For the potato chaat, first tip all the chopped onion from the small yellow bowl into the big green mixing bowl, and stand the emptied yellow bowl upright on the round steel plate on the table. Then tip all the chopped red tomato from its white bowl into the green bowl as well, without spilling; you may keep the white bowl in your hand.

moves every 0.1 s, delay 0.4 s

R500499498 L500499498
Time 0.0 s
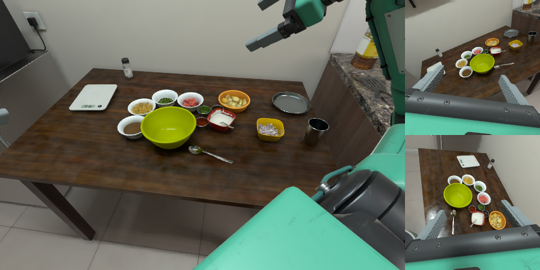C544 R528536369437560550529459586110e622574335 L424538313536540584577538449110e358586227

hold
R499499499
R496500499500499499500
R494501500501498498500
R493502501501498498500e499495502
R491504501500497498500e498495503
R489505502500497498500e498493503
R488506502501497497500e501490501
R488507502501496496500e501488501
R488509503500496496500e499488502
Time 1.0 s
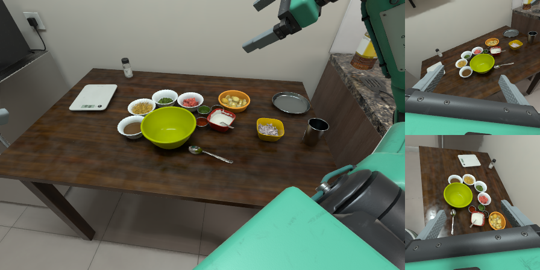C544 R525537370437561548525458587110e622572336 L424538313536540584577538449110e358586227

R488510505500496496500e501488501
R488512506501496495500e502485500
R489514506500496495500e503484499
R491516507500496495500e503485499
R493519508500497495500e504485497
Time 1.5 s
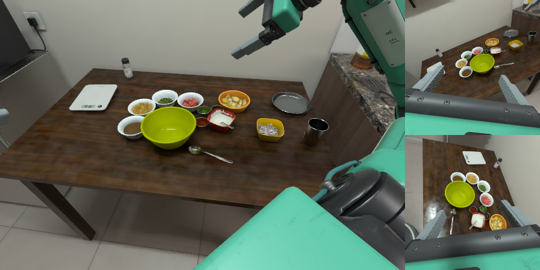C544 R519542373439566544516456588110e622566337 L424538313536540584577538449110e358586227

R496520509500498495500
R500522510500498495500e504485495
R503524511500498495500e506486493 Le501502501
R507526512499499495500e507484491
R512529514499500495500e509484488
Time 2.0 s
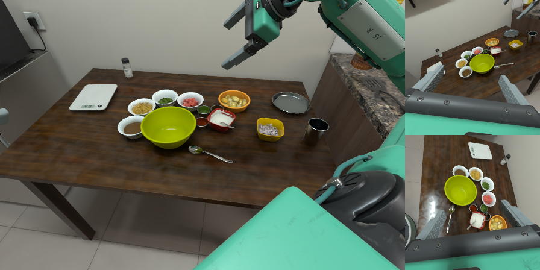C544 R514553378443572539505455589110e624557335 L424538313536540584577538449110e358586227

R515531513499500495500e508490489
R518530512499501496500e507493489
R521530512498502496500e509496488
R524531511498502497500e507496488
R527532510498503497500e509497486
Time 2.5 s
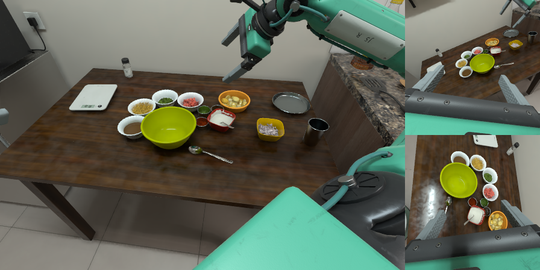C544 R517566385449577537499456590110e628549329 L424538313536540584577538449110e358586228

R529532508498503497500e510499485
R530532506498503498500e509500485
R531532505498504499500e509500484
R532532503498504499500e509503484
R531531500498504499500e508505485
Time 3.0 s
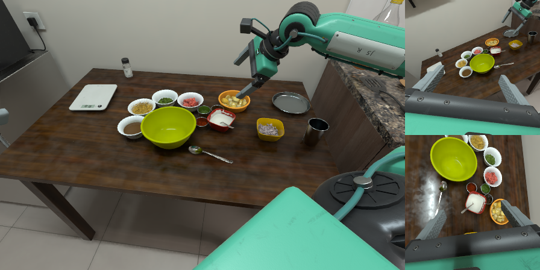C544 R530584392455582536500460592110e633546321 L424538313536540584577538449110e358586227

R529530498498504500500e507503485
R528530496497503500500e506504487
R527529495497503500500e507507486
R524526494498503500500e507507486
R521525493498503500500e505506489
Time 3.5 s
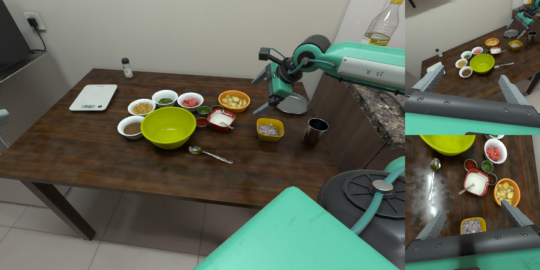C544 R547603394458584536506464593110e638547311 L424538313536540584577538449110e358587227

R518522492499503501500e503506491
R516521492499503501500e504507490
R513518492498502501500e503506493
R511514493e501505496
R509511494499501500500e502504495
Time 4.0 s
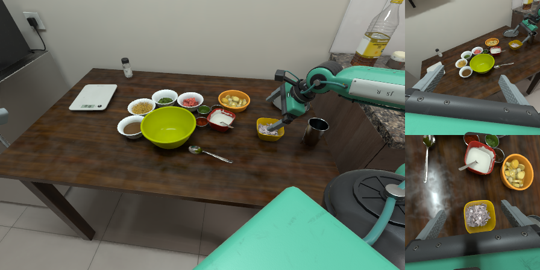C544 R561619391460585534512468594110e642550303 L424538313536540584577538449110e358586228

R506509495e502503496
R503504497500501500500e500501500
R502501498e500501500
hold
hold
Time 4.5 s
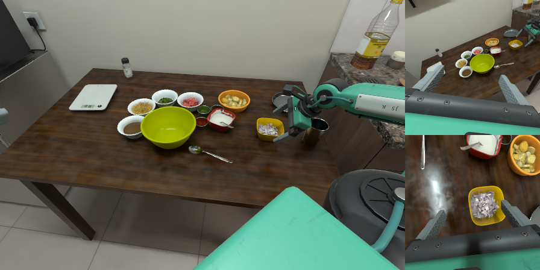C544 R566627389459585533515471594110e643553299 L424538313536540584577538449110e358586228

hold
hold
hold
hold
R499498498
hold
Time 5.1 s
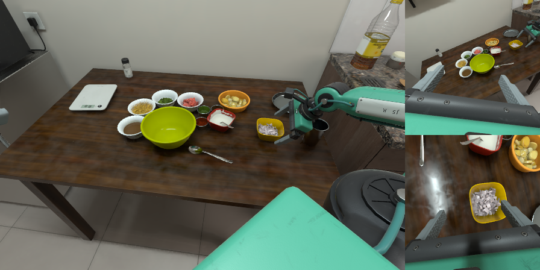C544 R567628388460585533516471594110e643553299 L424538313536540584577538449110e358586228

R500498498
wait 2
R499503500500500500460
R498508500500500500460
R497512501500500500460
R496515502500499500460
R496516504500499500476
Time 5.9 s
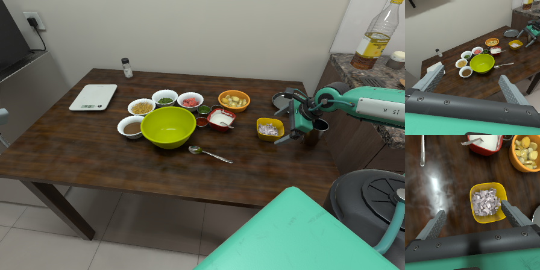C544 R567628388460585533516471594098e643553299 L424538313536540584577538449110e358586228

R496517504
R497516504
R497514503
R498511503
R498507502
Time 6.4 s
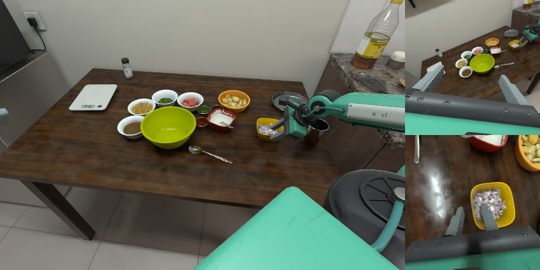C544 R565637390459585532515471595034e641553305 L424538313536540584577538449110e358586228

R499503500
hold
hold
R500498499500500500466
hold
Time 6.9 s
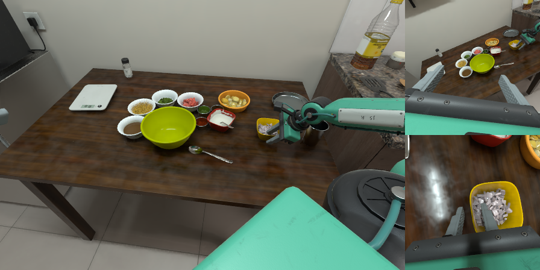C544 R564643392459585532515471595034e639554310 L424538313536540584577538449110e358586227

hold
hold
hold
hold
hold
hold
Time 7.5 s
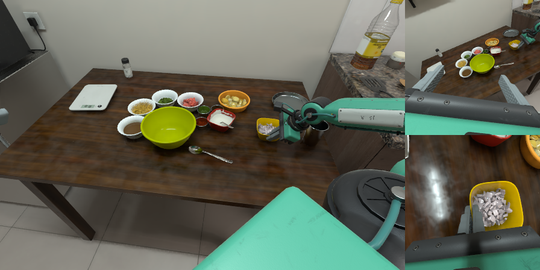C544 R564643392459585532515471595003e639554310 L424538313536540584577538449110e358586228

R500490499
R499480498e503502493
R497469498e504502490
R494460498e504500490
R487457496501501500500e502500494
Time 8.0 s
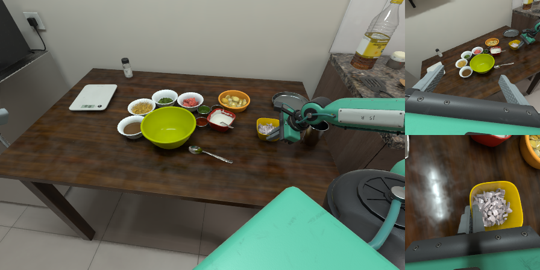C544 R564643392459585532515471595003e639554309 L424538313536540584577538449110e358586228

R476458495501502500500e499501502
R466465493500504500500e496502511
R458473492500505501500e492502520
R453481491500506501500e487503529
R451487491500506500500e484505535
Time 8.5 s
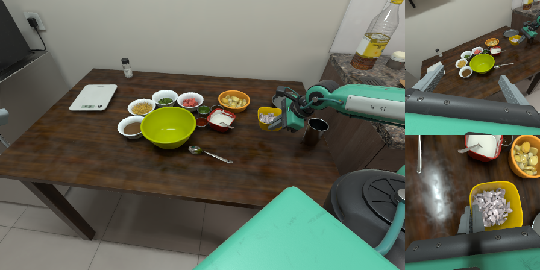C544 R559624391460585533516471594003e641554305 L424538313536540584577538449110e357587228

R450490490501505500500
R450492490501505500500
R450495490500505500500
R450496490500504501500
R450496489499504501500
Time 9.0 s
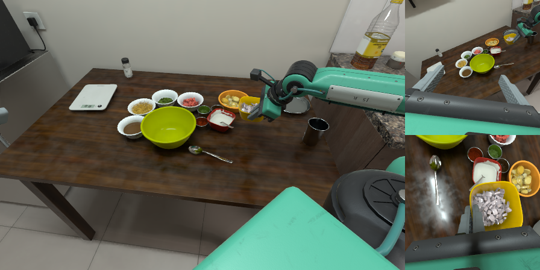C544 R536613387464586537526471592003e634556321 L424538313536540584577538449110e358586228

R450496489499504501500
R449496489497504502500e455504540
R449497489495504502500e453503537
R449496489495504503500e452502533
R450496488494504503500
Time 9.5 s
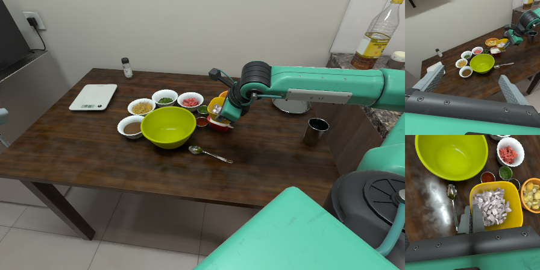C544 R508611382467586539534472590003e615560344 L424538313536540584577538449110e358586228

R450495488493503504500
R449495489492503505500
R451495489491503505500
R454495489491503505500e458500514
R460495491492502505500e465500510
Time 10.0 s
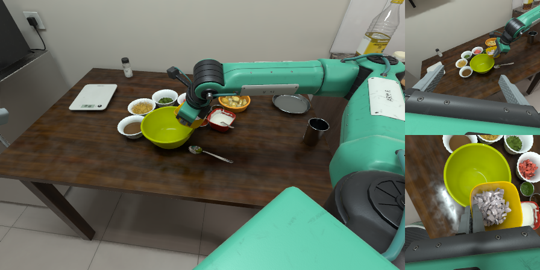C544 R480609376466588533543484589003e590561361 L424538313536540584577538449110e358586228

R469494493494501504500
R483496496496501503500
hold
hold
hold
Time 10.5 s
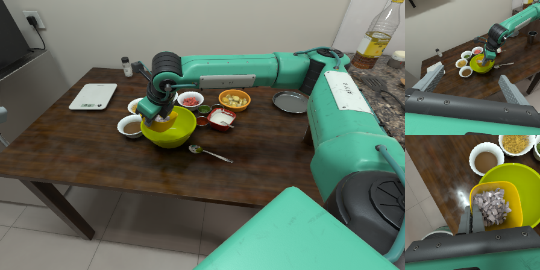C544 R454607371459589519548504588003e570562368 L424537313536540584577538449110e358586228

hold
hold
R501496500496500502500
R502493501490500505500
R503491502486500508500
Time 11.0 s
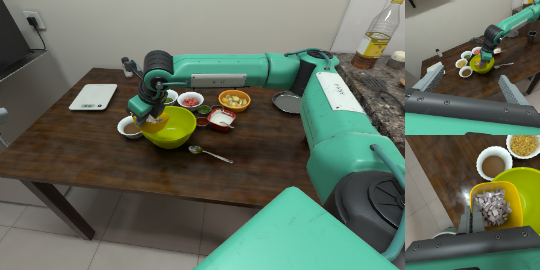C544 R453607371458589518548506587003e569562368 L424537313536540584577538449110e358586228

R503491504485500509500
R503491505485500509500
R504492506484500509500
R505492507484500509500
R505493508484500509500
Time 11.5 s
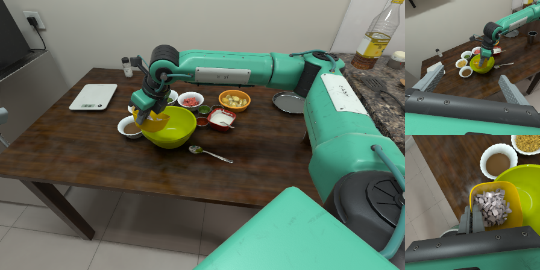C544 R453605372450587503547524585003e574565366 L424537313536540584577538449110e358586228

R505494508484500509500
R506495509485500509500
R507496510485500509500
R507496510484500509500
R507496511484500509500
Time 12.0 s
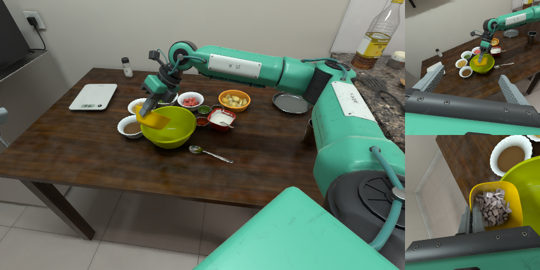C544 R455601376436574478540557572003e581570364 L424537313536540584577538449110e358586228

R507496512484500509500
R507496512484500509500
R507496513484500509500
R508497513484500509500
R508498513484500509500
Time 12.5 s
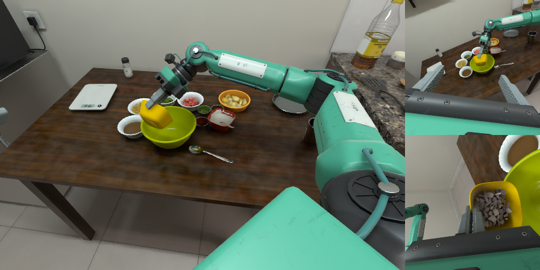C544 R459599383425552458528582551003e583577362 L424537313536540584577538449110e358586228

R508499513484500509500e491513499
R508499514484501509500
R509499514484500509500
R509499514484500509500
R508500514484500509500
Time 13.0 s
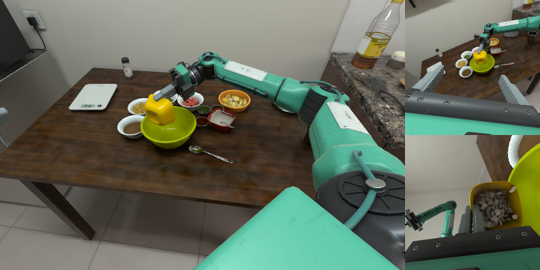C544 R463598391419523446512597522003e580585361 L424537313536540584577538449110e358586227

R508501513484500509500
R508502512486500508500
R506502509489500507500
R503501504494500504500
R501499500498500501500
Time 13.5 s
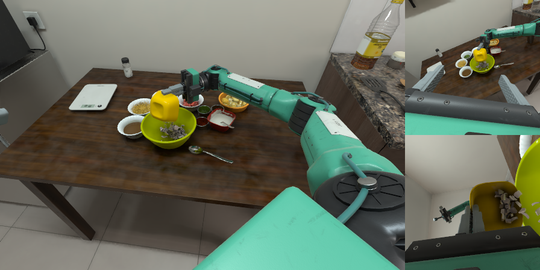C544 R468599399418491444496599491003e574594360 L424538313536540584577538449110e358586227

hold
hold
hold
hold
hold
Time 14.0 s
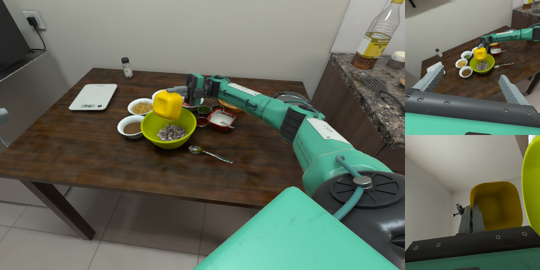C544 R471600403419477446487597477003e571597359 L424538313536540584577538449110e358586227

hold
R500496497504502497500
R500494496509504495500
R504492496513505493500
R506492497514505491500
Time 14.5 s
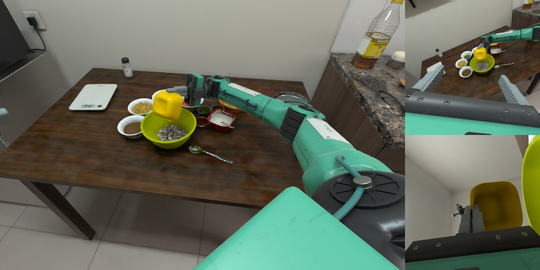C544 R471600403419477446488597477003e571597359 L424538313536540584577538449110e358586227

R510493499515505490500
R514494500515505490500
R518494502514505490500
R522496504514505490500
R525497506514506489500
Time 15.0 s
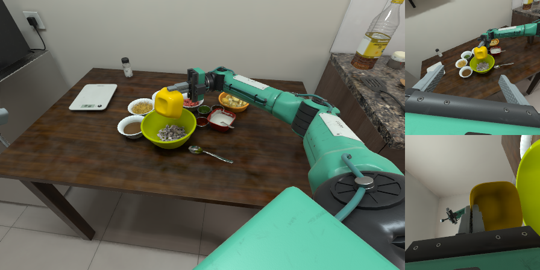C544 R472597402413498450499600498003e582589359 L424538313536540584577538449110e358586227

R528497507514506489500
R531498509513505488500
R534499510513505488500
R537501512513505488500
R539502513513505488500
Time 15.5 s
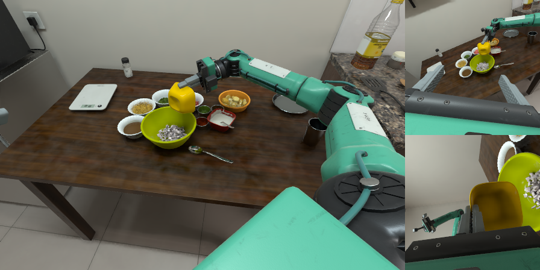C544 R484596405411528464520595524003e597578355 L424538313536540584577538449110e358586227

R541503515512505488500
R542504516512506487500
R544505517512506487500
R546506517512505487500
R548507518511505486500
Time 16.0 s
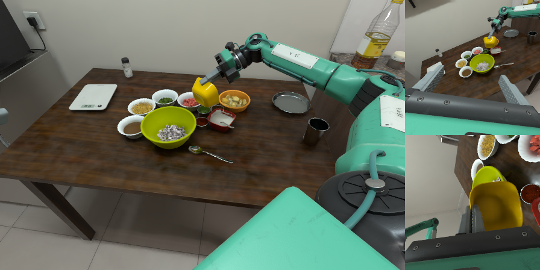C544 R504597412418554482543579543003e609568349 L424538313536540584577538449110e358586227

R548508519511506486500
R548510520511506486500
R549511520510506486500
R549511521510505485500
R548512521510505485500
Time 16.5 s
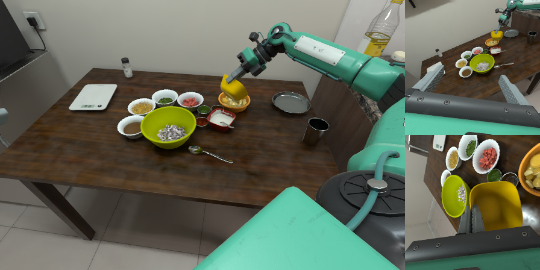C544 R529601423434575505565555552003e618562341 L424538313536540584577538449110e358586227

R547514520510506485500
R547516520510506485500
R545517519509506485500
R543518519509506484500
R540519518509506484500
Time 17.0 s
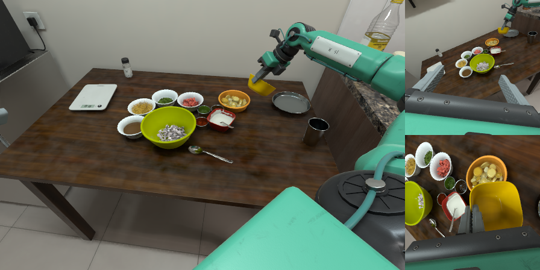C544 R556608435457587526582524553003e622559337 L424538313536540584577538449110e358586227

R537520517508506484500
R533522515508505484500
R529522513507505485500
R524521511505506490500
R518518509502505496500
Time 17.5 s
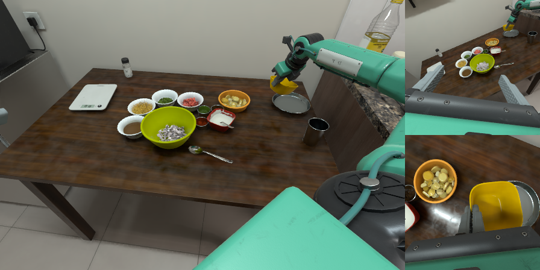C544 R580619446487589544589491545003e622560336 L424538313536540584577538449110e358586227

R510511504501503499500
hold
hold
hold
hold
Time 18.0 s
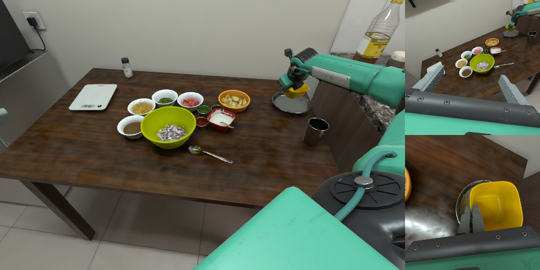C544 R594630453507585551589471535003e620563339 L424538313536540584577538449110e358586227

hold
R500507499
R500515498
R500519498e496502505
R501519499
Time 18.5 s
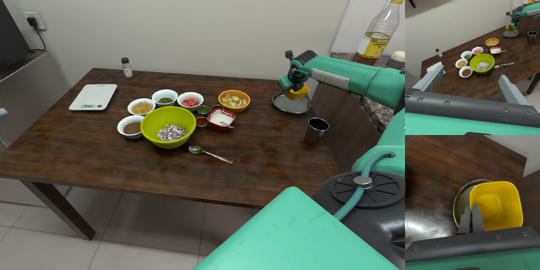C544 R594631453508585552589471534003e620563339 L424538313536540584577538449110e358586227

R500514499
R500510498
R500504498
hold
hold
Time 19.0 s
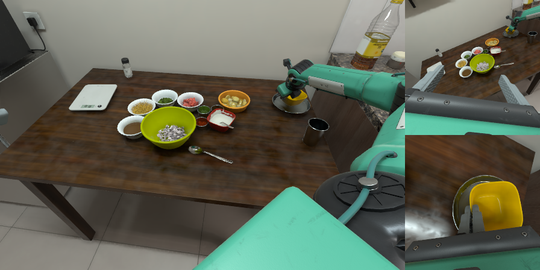C544 R594641453508585552589471534003e618565340 L424538313536540584577538449110e358586227

hold
R500499499500500500527
hold
hold
hold
R499496498
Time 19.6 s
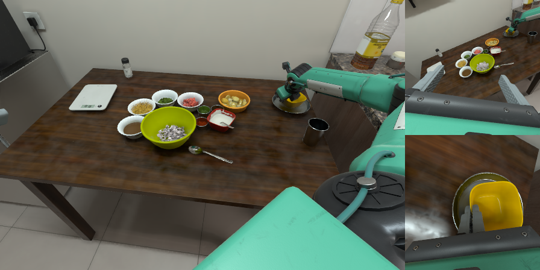C544 R595642453508585552589471534015e618565341 L424538313536540584577538449110e358586227

R497486495
R495475491
R495470489
R495470489
R496481493
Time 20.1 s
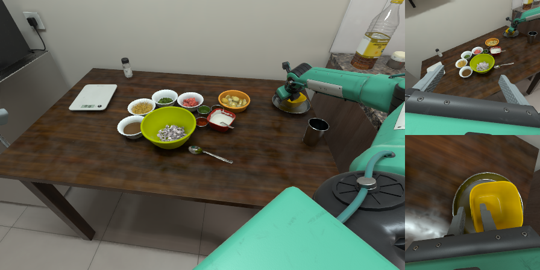C544 R594640452508585552589471534030e619564340 L424538313536540584577538449110e358586227

hold
hold
R500499499
R498497498
R486493498499501503500
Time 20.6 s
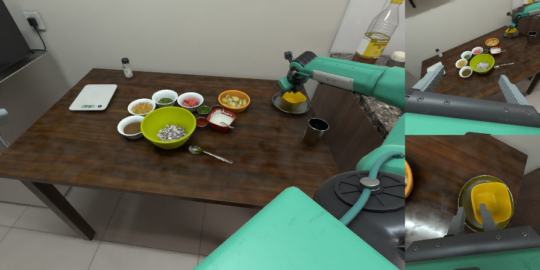C544 R592629449508585552589471534030e622560336 L424538313536540584577538449110e358586227

R471489498498502506500
R459487498497503508500
R453486498496504510500
R450487498496504511500
R449488498496504511500
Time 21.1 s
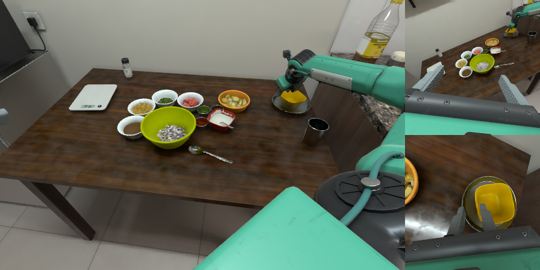C544 R586627449505586550591476533030e621561338 L424538313536540584577538449110e358586227

R449490498496504512500
R448492498496503512500
R448494498496504512500
R448496498496504513500
R448498499495504514500
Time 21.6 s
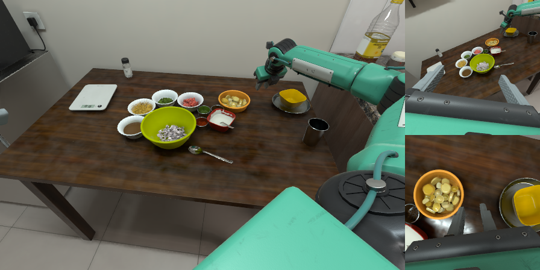C544 R559621448490589544596497527030e613566345 L424538313536540584577538449110e358586227

R448501499495505514500e476509515
R449505499495505515500e476510514
R452508500495505515500e477512512
R459513500495505515500
R465514501495505515500
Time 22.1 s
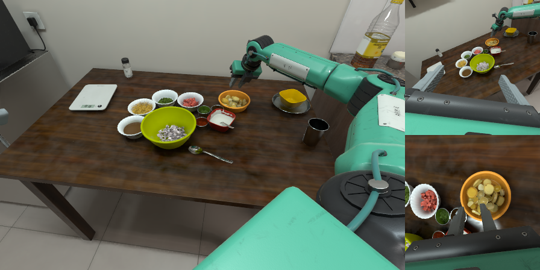C544 R530621448471588537595524518030e602571353 L424538313536540584577538449110e358586227

R474514502496505513500
R482513501497504510500
R491507500
R498501499500500502500
R500498499
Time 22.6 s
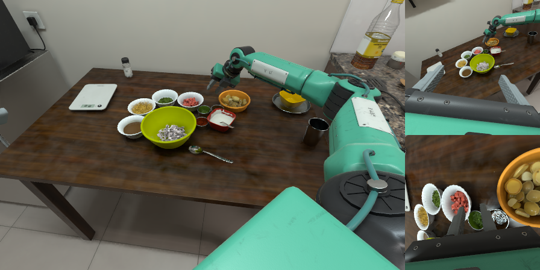C544 R508628449451581532586550505030e593578357 L424538313536540584577538449110e358586227

hold
R499500499
R496505499
R492511500
R489515501
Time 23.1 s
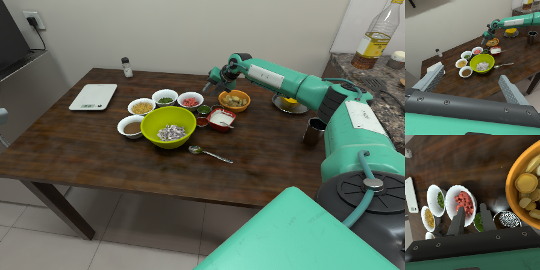C544 R506630449447579532584555503030e591580357 L424538313536540584577538449110e358586227

R488517501
R489516501
R490514501
R493510501
R494506500
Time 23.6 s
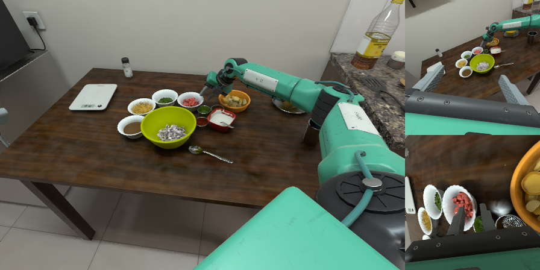C544 R502637450447579532584555504030e587583359 L424538313536540584577538449110e358586227

R497502500
hold
hold
R500498498500500500470
hold
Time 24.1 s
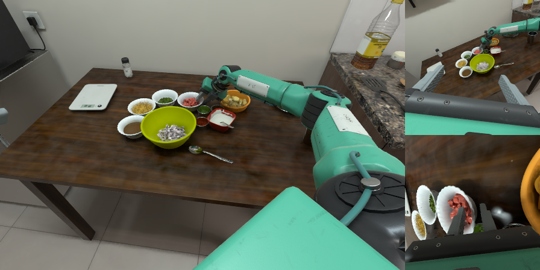C544 R498643451447579532584555503030e583586360 L424538313536540584577538449110e358586227

hold
hold
R500499499
hold
hold
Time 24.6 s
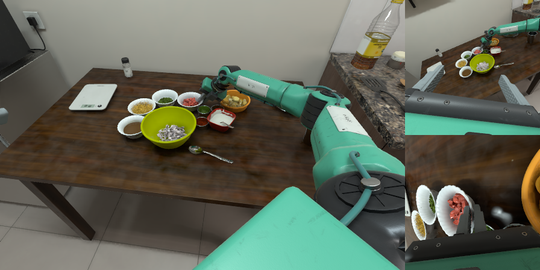C544 R498643451447579532584555504007e583586360 L424538313536540584577538449110e358586227

R500490499
R500480499
R499468498
R499461495
R498455489500503501500
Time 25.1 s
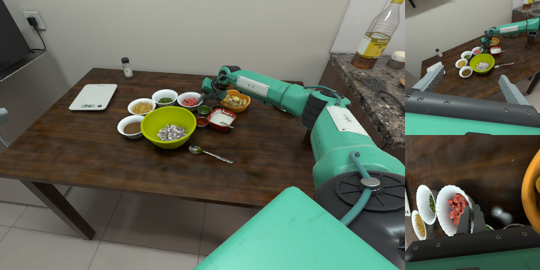C544 R498642451447579532584554503007e583585360 L424538313536540584577538449110e358586227

R496455481500505500500
R495462471500509500500
R493470463500512501500
R491479457500514501500
R489485454500514500500
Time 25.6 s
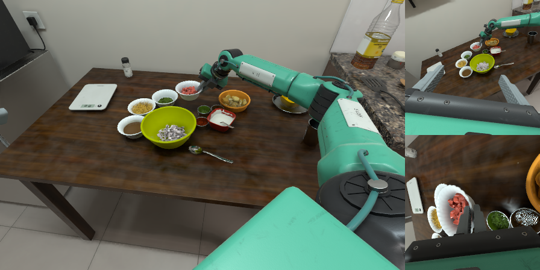C544 R497622447449579534584554500007e589577359 L424538313536540584577538449110e358586227

R488490453499513500500
R489493453499513500500
R489496452499512500500
R488497451498511500500
R487498451495511499500
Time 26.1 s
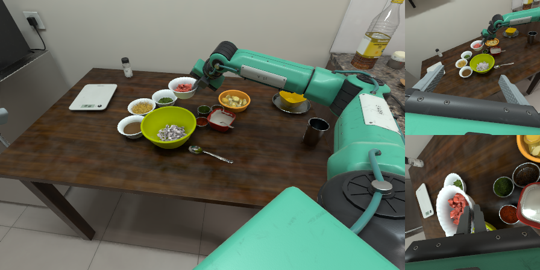C544 R492611424460579546581554479007e597573356 L424538313536540584577538449110e358586227

R487498450492511498500e482504509
R487497450490510498500e479503510
R487497449488509498500e476503511
R487498450487508498500e474504511
R488497454487508499500
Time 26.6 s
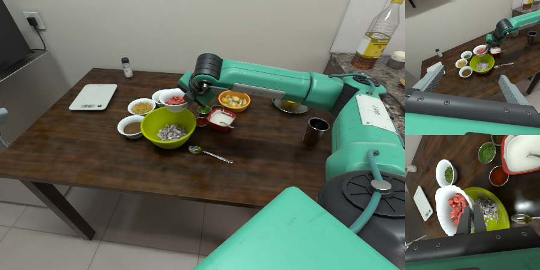C544 R486610398472583549575551457007e593574358 L424538313536540584577538449110e358586227

R490497462488506499500 L500499499
R492497472490504499500
R495497484494502500500
hold
hold
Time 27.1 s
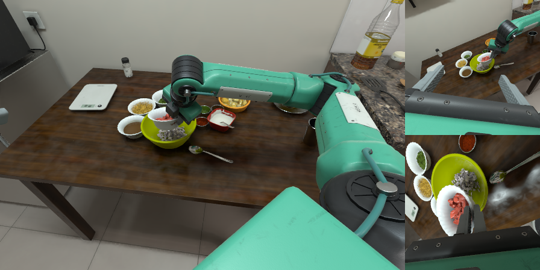C544 R481609374481593533568536437007e582576363 L424538313536540584577538449110e358586228

hold
hold
hold
R497497499495503500500
R494495498490506501500
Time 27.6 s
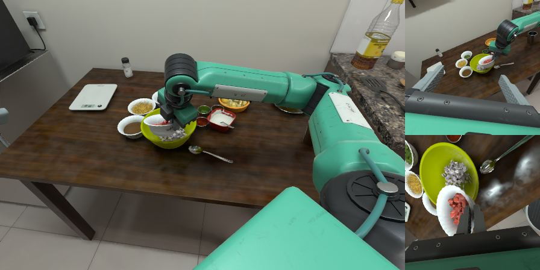C544 R479609370482594528567533433007e579576363 L424538313536540584577538449110e358586228

R492493498488507501500
R492492499486509501500
R491493501485510502500
R492493502485509502500
R492493502485509503500
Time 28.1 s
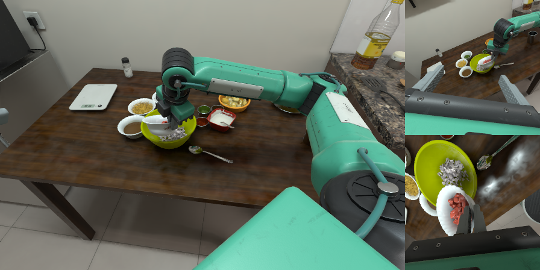C544 R477607370483597517562524425007e576577364 L424538313536540584577538449110e358586228

R492494503486510504500
R493495504486510504500
R494495505485509504500
R494495506485509505500
R494497506486509505500
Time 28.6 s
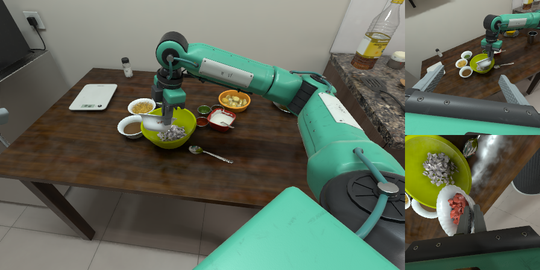C544 R472605371480598491546501411007e572578365 L424538313536540584577538449110e358586228

R495497507487509506500
R497497508486510507500
R498497509486510507500
R499498509487509507500
R499497509487509508500
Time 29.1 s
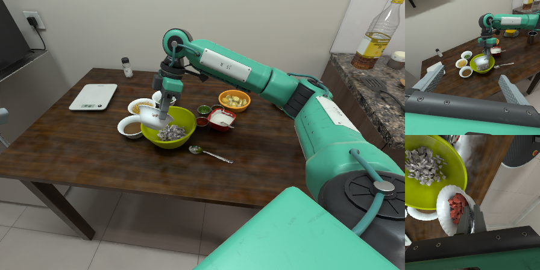C544 R469603375468590469531479407007e571581365 L424538313536540584577538449110e358586227

R500497509487510509500
R501497509488510509500
R502498509488509509500
R503499509488509510500
R504499509488510510500
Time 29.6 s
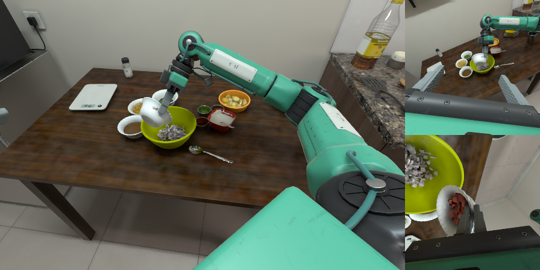C544 R468603380449573455519458411007e575586362 L424538313536540584577538449110e358586227

R504499508488510511500
R505499508489509511500
R506499507490509511500
R507499507490509512500
R508499506490509513500
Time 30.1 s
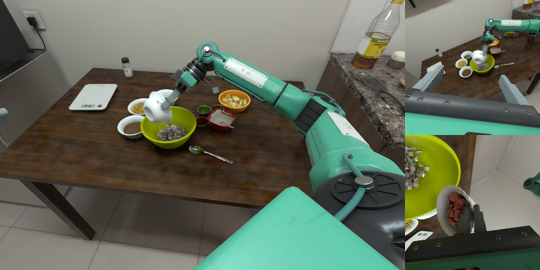C544 R469603386429550451513441420007e582592358 L424538313536540584577538449110e358586227

R508500506491509512500
R507501505492508511500
R506501503494507509500
R503500501497504505500
R501499499499501502500
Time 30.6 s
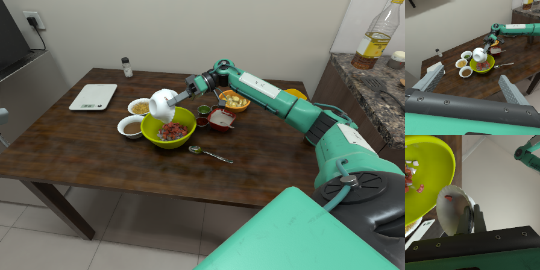C544 R473603391412524458514429431007e590599351 L424538313536540584577538449110e358586227

hold
hold
hold
hold
R500498498
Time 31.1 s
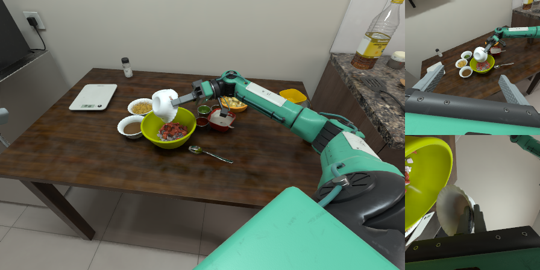C544 R475604392408513463516427434007e593602348 L424538313536540584577538449110e358586227

R499498497
hold
R500498499
hold
hold
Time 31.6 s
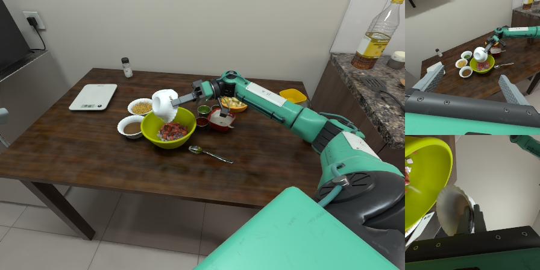C544 R475603391408513462516427434007e593602348 L424538313536540584577538449110e358586227

R500495497503497496500
R499491497506494492500
R499489496508492489500
R499489495509491488500
R499488494510491488500
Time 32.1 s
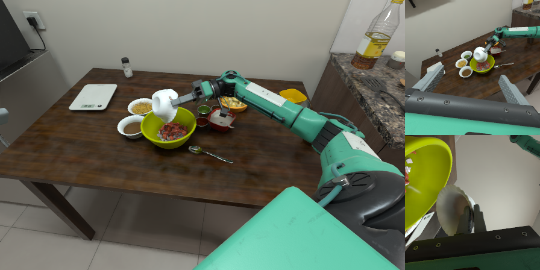C544 R475603391409516461516427433007e592600349 L424538313536540584577538449110e358586227

R498489493511490489500
R498491492511490489500
R498492491512491489500
R499493490512491490500
R499494489512490490500
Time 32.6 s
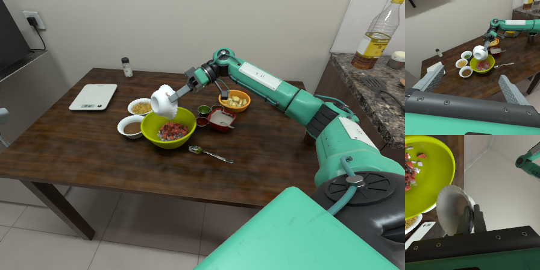C544 R474598389423543452513437424007e586591356 L424538313536540584577538449110e358586228

R499495489513490490500
R499495489513490491500
R499497488513490492500
R499498488514491492500
R499498487514491492500
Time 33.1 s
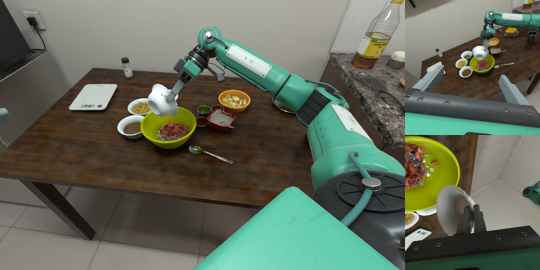C544 R474595384446570453517455412007e580584361 L424538313536540584577538449110e358586227

R499498487514490493500
R499499487515490494500
R499500487515490494500
R499501487515491494500
R500501487515491495500
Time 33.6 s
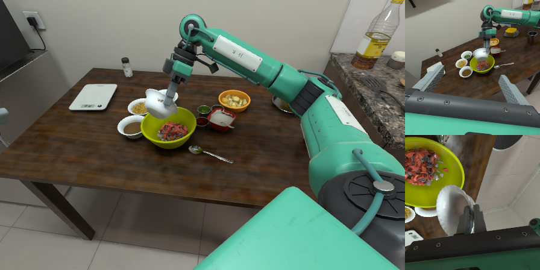C544 R473595378466588467528476407007e574578364 L424538313536540584577538449110e358586227

R500502487515490496500
R500502487515490496500
R500502488515491496500
R499502489516491497500
R499503489516490498500
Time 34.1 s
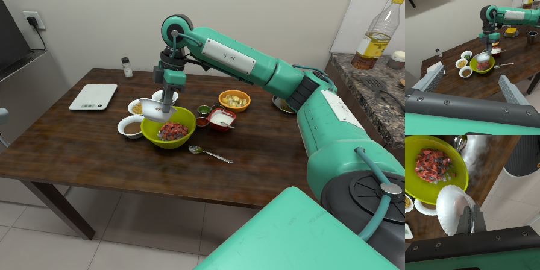C544 R473596372478597486542497409007e571575366 L424538313536540584577538449110e358586228

R500503490516490498500
R501503491516491499500
R500503491516491500500
R500504492516490500500
R500504493516490500500
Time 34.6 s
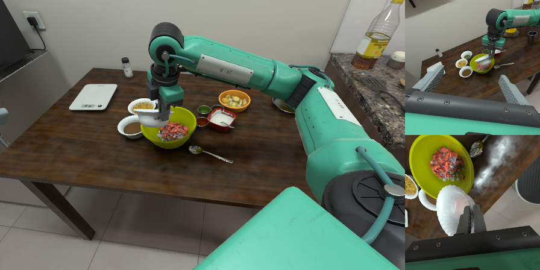C544 R473598367484598513558520421007e569574367 L424538313536540584577538449110e358586228

R500504494516491501500
R499503495516491502500
R499503497515491503500
R500503498514490503500
R501501498509490502500
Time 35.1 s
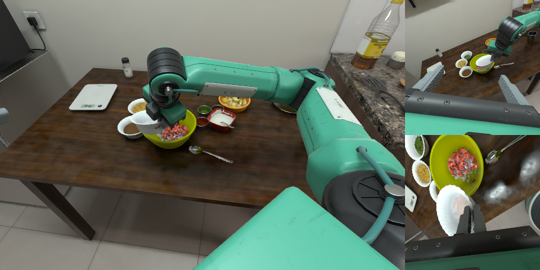C544 R472601363479590539571542443007e571574366 L424538313536540584577538449110e358586228

R500500497504491501500
R500499498502495501500
hold
hold
hold
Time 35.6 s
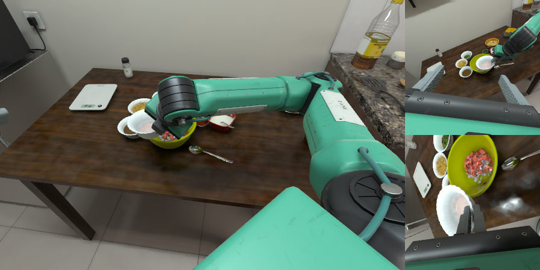C544 R472603362466579551577554467007e576576365 L424538313536540584577538449110e358586228

hold
R501499500
hold
hold
hold
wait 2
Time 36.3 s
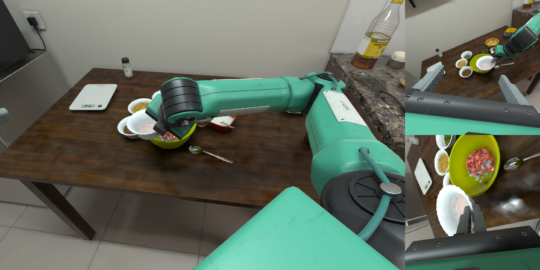C544 R472603362466579551577554467007e577576364 L424538313536540584577538449110e358586228

hold
hold
hold
hold
hold
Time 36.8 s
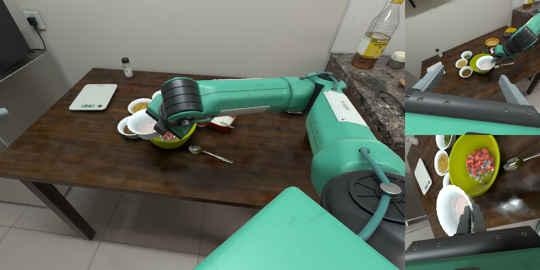C544 R472603362466579551577554467007e577576364 L424538313536540584577538449110e358586228

hold
hold
hold
hold
hold
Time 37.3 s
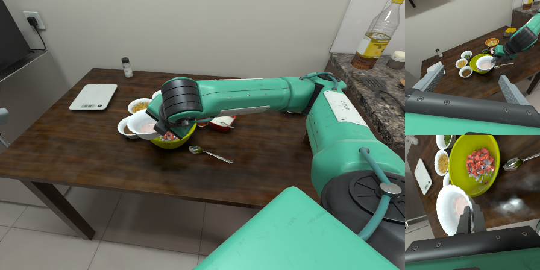C544 R472603362466579551577554467007e577576364 L424538313536540584577538449110e358586228

done
